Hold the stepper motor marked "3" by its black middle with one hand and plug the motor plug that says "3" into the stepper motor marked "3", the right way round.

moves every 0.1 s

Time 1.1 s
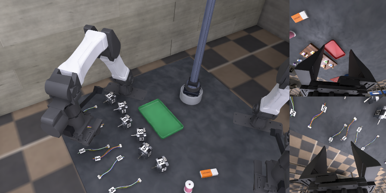C545 R453676386500600499595500468075 L594676340500600500595501469075

hold
R501503500500504500500 L492500506498503501500
R504507500501511501491 L480499515495508503492
R507511500501518501500 L466499524491513505500
R507513499501523502491 L456499531489517507492
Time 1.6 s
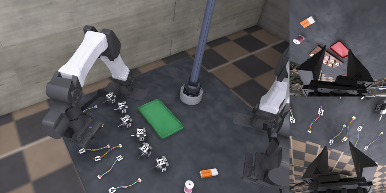C545 R454679386499600500589501454057 L585676346495600493591501458059

R508515499500525502500 L450498536488520508500
R509517500500527503491 L447498539488521509500
R510517500500527503500 L446498541488521511500
R509517499500527503491 L445499542488521511500
R508515499500525502500 L445498542489520512500
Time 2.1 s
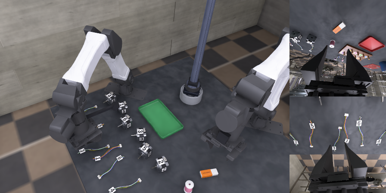C545 R459687386496600502562504422039 L560675363474594478570503429059

R506513500500522502491 L445498543490520512500
R504509500500515502500 L446498542491521512500
R502505499500508502491 L446499542491521513500
L446499541491521514500
L446498541492521514500
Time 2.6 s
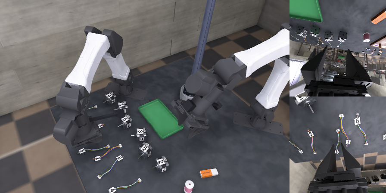C545 R460690386495600503548505412021 L535675383447583479541503409059

L446498540493521514500
L447500538493520514500
L451504534495518513500
L455509527496515510500
L462514519497511507500
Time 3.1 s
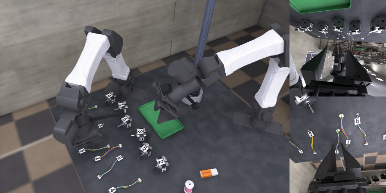C545 R460690386495600503548505412021 L514675397429570490516501401059

L471516510498506504500
L480513504
L489507502500502501500
hold
hold
L498499500
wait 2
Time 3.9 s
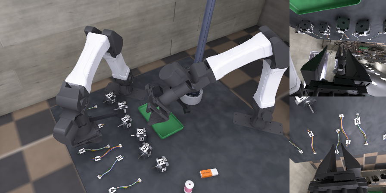C545 R460690386495600503548505412021 L506680400427568493510500401059

R501507500499503500500
R502515501499504501500
R504520501500505501500
R504521500500504501500
R504521500500504500500
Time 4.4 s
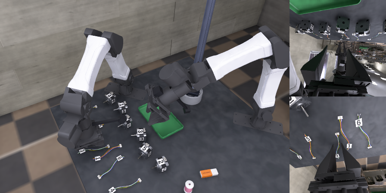C545 R462696387495600503543505410021 L506680400427568492510500401059

R504521501500503500500
R503518501
R503515501
R502510500
R501505500
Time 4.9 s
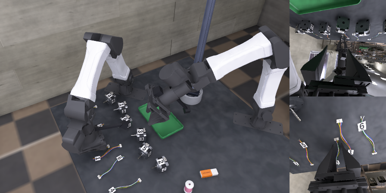C545 R463704387495600503541505409021 L506680400427568492510500401059

hold
R500501500
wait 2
R500502500499501501500
R500504500497501503500
R500505501495501505500
R498505500494501506500
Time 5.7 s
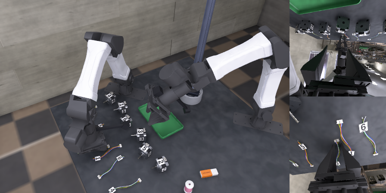C545 R463705387492600500541503409021 L506680400427568492510500401059

R496505499494501506500
R500500500502500499500 L500500500500500500500
hold
hold
hold
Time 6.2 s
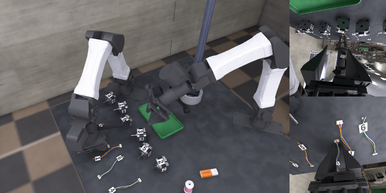C545 R463705387492600500540503409021 L506680399427568492511500401059

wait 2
R500499500500498500491
R501498500
R503498501500498500500
R505499503
R505499503
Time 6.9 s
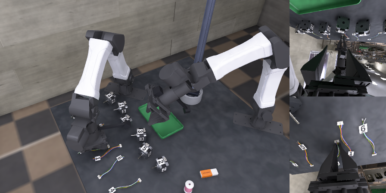C545 R464704388492600499542503409012 L506680399427568492511500401059

R503500502
R501501500
R501502500
R501502499500500500488
hold
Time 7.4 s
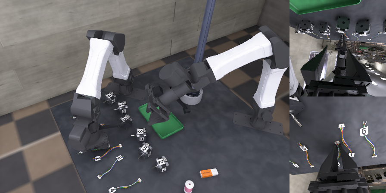C545 R465705388492600500543503410010 L506680399427568492511500401059

hold
hold
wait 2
R500491499 L501509499500501499500
R499480498 L502518498
R495467496498500500500 L501526498501501498500
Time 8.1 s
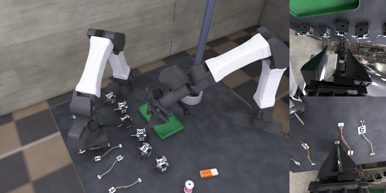C545 R464701388492600500543503410010 L507685399428569493510500401059

R491460493496500500500 L500527497501502498500
R484455489492500501500 L498527497
R477455486488499501500 L496525497
R472457485486499502500 L494521497500501500500
R473464486486499502500 L494517498
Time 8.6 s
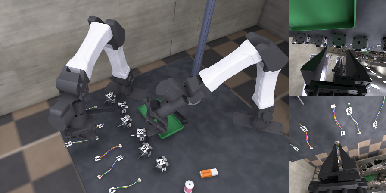C545 R455681382490598484543490410010 L505696398429570494509501400059

R483477491491499501500 L496511499
R492489496
hold
hold
hold
L495503500
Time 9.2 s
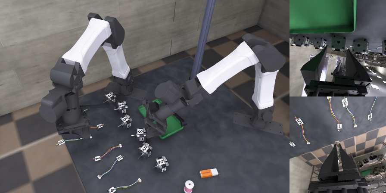C545 R451677380489597478543485411010 L505698397429570494509501400059

L491506499500501501497
L488508499
L486509500500501501497
L486509499500501501500
L488508499
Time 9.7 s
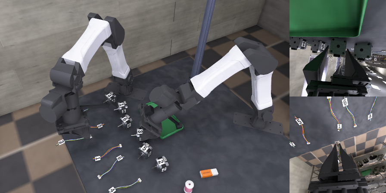C545 R451677380489597478543485411010 L500702397429570495508501400053

L492505500
L495502500500501501500
hold
L498499501500501501460
L498499500500501501460
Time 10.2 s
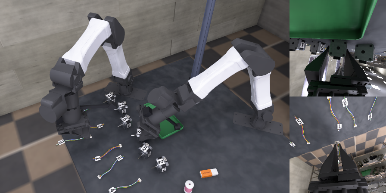C545 R451677380489597478543485411010 L499703397428570495508502400042

L498500500500501501460
L498500501500501501490
L498499501500500501490
L498499500500500501490
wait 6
R507494503498492498500 L498491500
R512489506497483496500 L498481500
R517485509496476494500 L498470500500501502500
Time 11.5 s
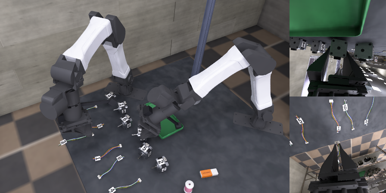C545 R454675381495597475554482418010 L499700397430571496508502400042

R521483511495471494500 L496463500500502505500
R522480512493469494500 L496462501502505508500
R523480513492468494500 L498463502504508511500
R524480512491468494500 L501466504507511516500
R524480512489468494500 L504469505508515520500
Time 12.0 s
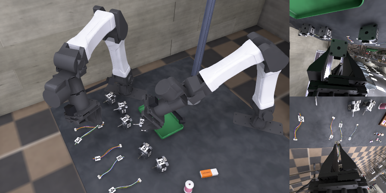C545 R464667387519593467583468455010 L501687398422562508497510401042

R524479512488469495500 L505471506507518523500
R523479513487469495500 L505471507506520525500
R523480513486470495500 L506471507505520526500
R523479513484470496500 L507472506503520525500
R523479512483471496500 L507473505501518523500
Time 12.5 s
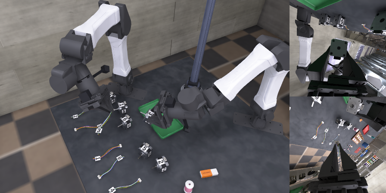C545 R475657393542582462590457508010 L506678402414533538464514408042

R523480513482472496500 L505476505499515520500
R523480513481472496500 L502482503499510514500
R523479513479473496500
R523479513478474496500 L498491501498503506500
R523479514477475495500 L498492500
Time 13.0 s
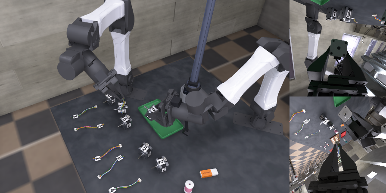C545 R484648398564567461574463557010 L508675403415522547454510412042

R523478513476476495500
R524479512476477496500
R523484510478481496500
R522492508482484497500
R521502504487489497500
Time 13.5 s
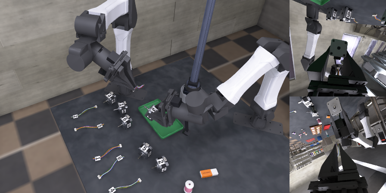C545 R495641403579550465549483585010 L508675403415522547454510412042

R520510500491493498500
R517515498
R514515497
R509510498
R504505499
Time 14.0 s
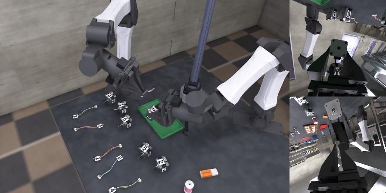C545 R501646403581547465545487588010 L508675403415522547454510412042

hold
hold
hold
R505507500497499503500
R512515500494498505500
R517522500491497508500
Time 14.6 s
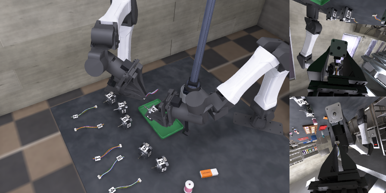C545 R504650403580548465544493590010 L508675403415522547454510412042

R519525500490497509500
R520525499490498508500
R521525497492498506500
R518523495495499504500
R515520494
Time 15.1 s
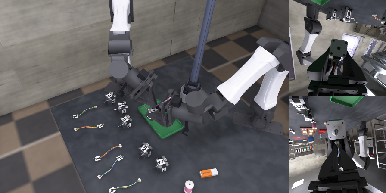C545 R513661402577551461540509591010 L508675403415522547454510412042

R512515494
R508511495
R504507496
L497492500
hold
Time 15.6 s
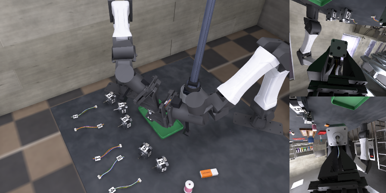C545 R516665400577551461540509591010 L508675403415523547454511412042

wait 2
R501499499500501499500
R501496499499501497500
R502494499498501496500
R504493499497500495500
R505494499498500496500
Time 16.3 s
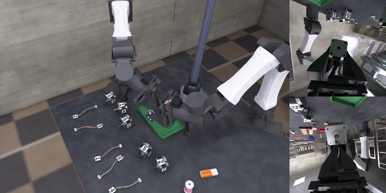C545 R516663400578548459542509590010 L508675403415523547454511412042

R506495499498500496500
R505496499
hold
hold
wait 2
R503496500500499498500
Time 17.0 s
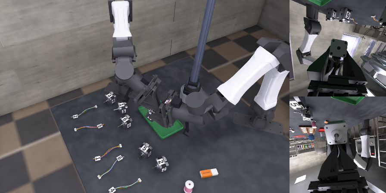C545 R517663400578546458543509590010 L508675403415523547454511412042

R504495500
R504495499499499498500
hold
R502499500
R501501501
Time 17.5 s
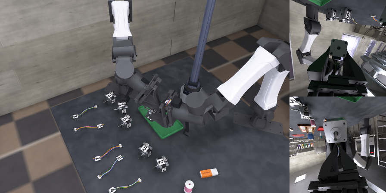C545 R518662399579544458543509590010 L508675403415523547454511412042

hold
hold
hold
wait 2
R500500501499500496500
R498502502499500494500
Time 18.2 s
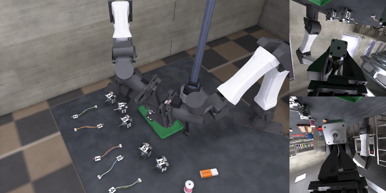C545 R518662400580542458543509590010 L508675403415523547454511412042

R497505504500500496500 L496489499497501506500
R497508504502500499500 L495487499497501507500
R497511505503501501500 L495485499497502508500
R497512504504501502500 L493482498496502509500
R497514505506502502500 L492479498495502510500
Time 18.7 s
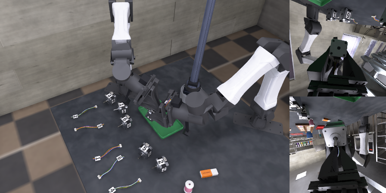C545 R517664401582540458542508590010 L508675403415522547454510412042

R498516505507502502500 L491476498495502512500
R499516507508502502500 L490473497494502513500
R499517510510501502500 L488471494493501515500
R499518515512501501500 L487470492492500516500
R499519519515501501500 L485469490491499516500
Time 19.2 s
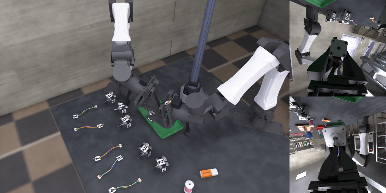C545 R518664401582539459542507591010 L508675402415523546455511411042

R500521523518501500500 L484468488490498516500
R500522526521501499500 L483468485489497517500
R499522527522502499500 L483466484
R497524527524504499500 L483465485489497519500
R494527526525506501500 L483464487489498519500
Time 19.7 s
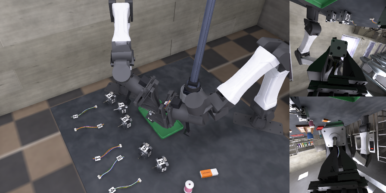C545 R518665401582539459543504590010 L508675402414524546455511411042

R490531524525508503500 L484462490490500519500
R486534522525509505500 L486460493490502520500
R484537521524510507500 L486459495491503520500
R484536521523510507500 L487458496
L487459495491503520500
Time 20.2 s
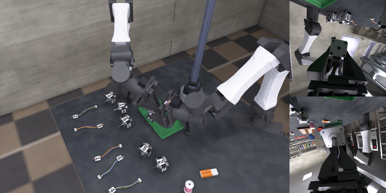C545 R517666401582540458547497588010 L508675402415524547455511411042

hold
L486459495
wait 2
R489531523519509507500 L486463493491501519500
R492527524517510506500 L486466490491500518500
R493529524518511507500 L486466490
R491532523518511507500
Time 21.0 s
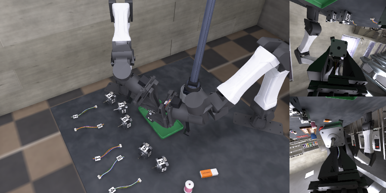C545 R518665401579539453551500586010 L508675402415524546455511411042

R490534524520509507500 L485464490490500518500
R489535525521506506500 L484463489490499519500
R489533523523502504500
R491531522525497502500
R492527522525495501500
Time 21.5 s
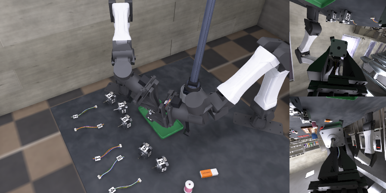C545 R517665401580540455550498587010 L508675402415523546455510411042

R493525522524495501500
R493526522522497502500
R494524521521499503500
R493525522 L485462491
R491527522519504505500 L485461491490501520500
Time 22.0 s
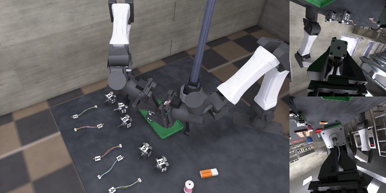C545 R517666401585540466541492591010 L508675402414524545456511411042

R488531522517509509500 L486459494490503520500
R486536522515514513500 L486458496491504521500
R484537521515514513500 L486458496
R483537519517512512500
R483535519 L485458492
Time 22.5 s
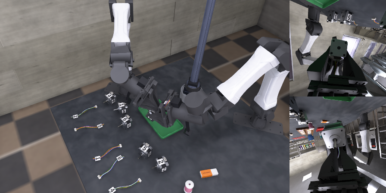C545 R517666402582540460545497589010 L508675403415523548454511412042

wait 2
R480542524525512512500 L483451491489501524500
R477549530530513514500 L482444489488502527500
R473556536534515515500 L481438488486502529500
R470561542538516517500 L480432487485502532500
R468564546540516519500 L480428487484502533500
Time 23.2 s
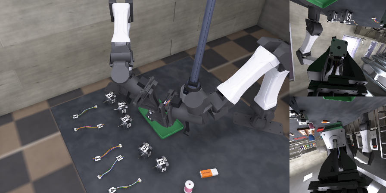C545 R517667402582541460546494588010 L508674403415522548453510412042

R467566550542516520500 L479425487484502534500
R466566551 L480425487483502535500
R467564550540515520500 L480427488484502535500
R471556541534514518500 L481436489485502531500
R476545531527512516500 L483446491487502527500
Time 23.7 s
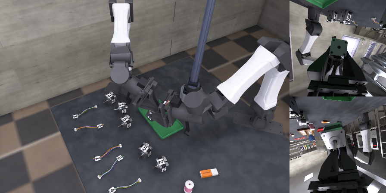C545 R517668402582541460546493588010 L508674402415523547454511412042

R482531520518509512500 L486458493490502522500
R489516510509506508500 L489471496493501516500
R494506504503503505500 L493482498496501511500
R499495498498501502500 L496491499498501507500
R501489496495499500500 L497496501499501504500
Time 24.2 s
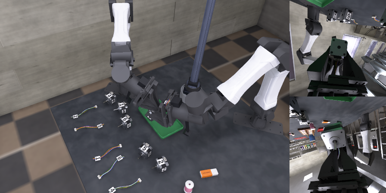C545 R517664401582539458546499589010 L508675403415523548453510412042

R502486494493499499500 L499499502500500502500
R503487494 L499500502501500501500
R502490495 L499499500501500501500
R500495497497500499500 L498496499500500502500
R499500499500500500500 L497493499499500503500
R500501500 L497492499499500503500
R500501500500500500500
L497493499
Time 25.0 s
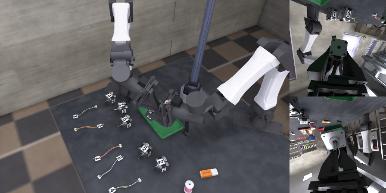C545 R517664401581540457547500588010 L508675403415522548453509412042

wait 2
R497507503505501504500 L496489498498500505500
R494514506509503507500 L495486496498500506500
R491519509513504510500 L494484496497500507500
R489524513516505512500 L494482495496500508500
R485530519519506515500 L493479494496500509500
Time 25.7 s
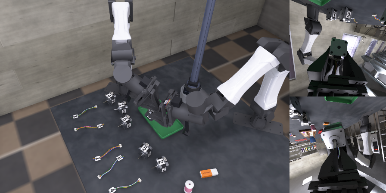C545 R517665401579545459547499589010 L508674403415522547454509412042

R480535524523508518500 L492476493495500511500
R474541531527509520500 L492473492
R468547540531511523500 L491471490494500513500
R461551548534512526500 L491468489493499514500
R456555556537513528500 L490465487492499516500
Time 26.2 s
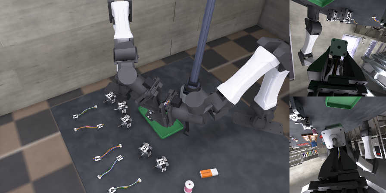C545 R517667402575555463547496588010 L508674402415522547454510412042

R451558564540513530500 L490463486492499517500
R446559570542514533500 L489461485491499518500
R443560574543514534500 L489460485
R441561576544515535500 L489459484491499518500
R441561577
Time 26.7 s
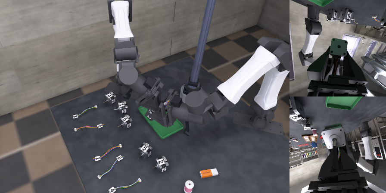C545 R517669402574558465547494588010 L508674402415522547454510412042

L489459485491499519500
hold
hold
R500500500500500500500 L500500500500500500500
hold
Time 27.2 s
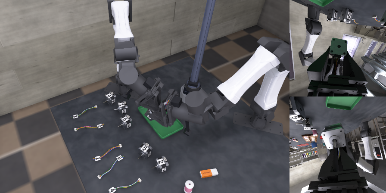C545 R517668402574556464547495588010 L509674402415523547454511412042

hold
hold
hold
R497504506504501502500 L498496499500500502500
R500499502501500500500 L499499500500500501500
R503493499498499499500 L500502501501500500500
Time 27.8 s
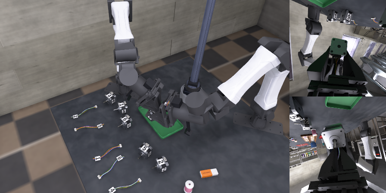C545 R518666400576553463545497589010 L509675403416524548454513412042

R505489496496498497500 L501505502501500498500
R505489496495498497500 L502505502
R504490497496498497500 L502505501
R501496500499499499500 L500501499501499499500
R499503504502500501500 L499498498500499501500
R499504505503500501500 L498498498
L498498498
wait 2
R499503504502500501510
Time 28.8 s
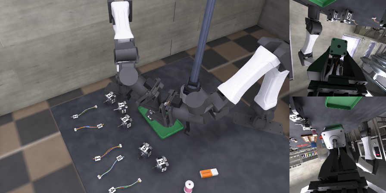C545 R518666401576554463546497589010 L509675403415524548454513412042

hold
R498503503
L498497498499500502500
hold
L498496499
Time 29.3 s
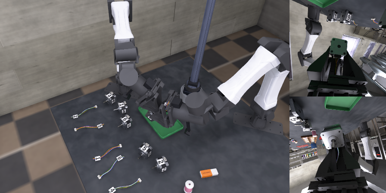C545 R518667401575555464546496589020 L509676403415524548454513412042

R496498503
R491494505
R486489509500500500504
R482485511
R478484510502501500506 L496498498499497499500
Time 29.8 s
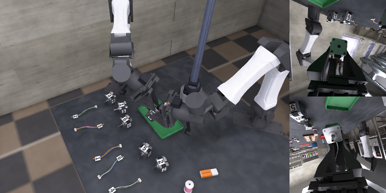C545 R512663404575555463546496589030 L509676403416525547454513412042

R475485508504504501500 L492502496499493493500
R473489503507508503500 L488506494498488486500
R471495498511513504500 L485509494496484481500
R468500492515517506500 L484512494494482478500
R465503489518521508500 L483513493492482477500
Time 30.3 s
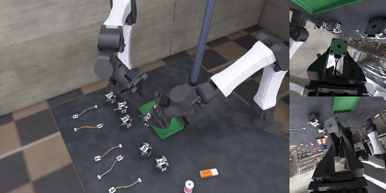C545 R500659404566564461559488580030 L505681400418549529477519404042

R464505488520523508500 L483514493491483478500
R464506488520524508500 L483514494489484479500
R464506489519525509500 L485516495489486481500
R463506489519525509500 L487519495490489485500
R463506489519525509500 L490523497493493490500
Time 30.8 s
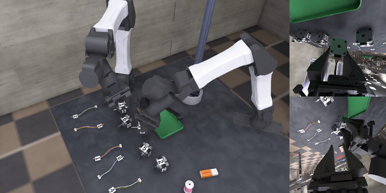C545 R482662397538585464588478543030 L500692397439579499507504400042

R464505488518524509500 L492526498496496496500
R467504490516523509500 L494525499
R470504491515521508500 L494521499499499502500
R478503494511515506500 L494515499
R488502497506508503500 L494510498
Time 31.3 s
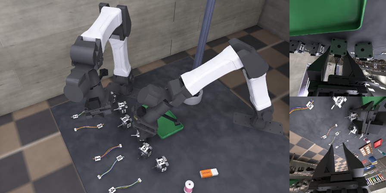C545 R469664393518595475598484510030 L499702397441581496509501400042

L496507499
hold
hold
L503506500
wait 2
L503506500500500498517
hold
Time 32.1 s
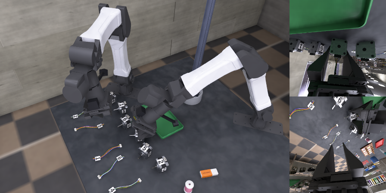C545 R469664392517595475598484509030 L498702397439579496509501400048

hold
hold
L504500500
L508494500
L513486501
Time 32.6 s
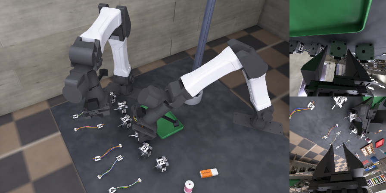C545 R469664392517595475598484509030 L499703397440580496509501400059

L516479501
L519475501
L520471501
L521468501
L521466501
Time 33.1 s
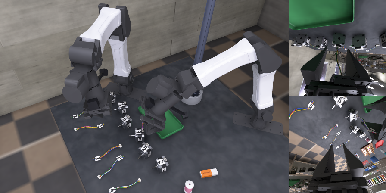C545 R469664392517595475598484509030 L507690398440580495509501400059

L520468501
L518471501
L514478501
L508487501
hold
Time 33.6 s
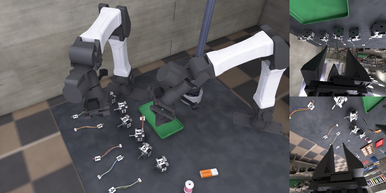C545 R469664392517595475598484509030 L514679398440580495510501400059

hold
hold
hold
hold
hold
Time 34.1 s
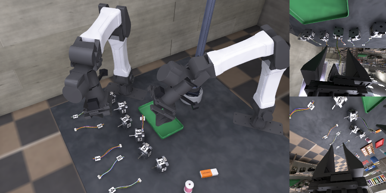C545 R469664392517595475598484509030 L514679398440580495510501400059

hold
hold
hold
hold
hold
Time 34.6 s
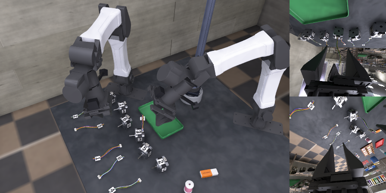C545 R469664392517595475598484509030 L514679398440580495510501400059

done
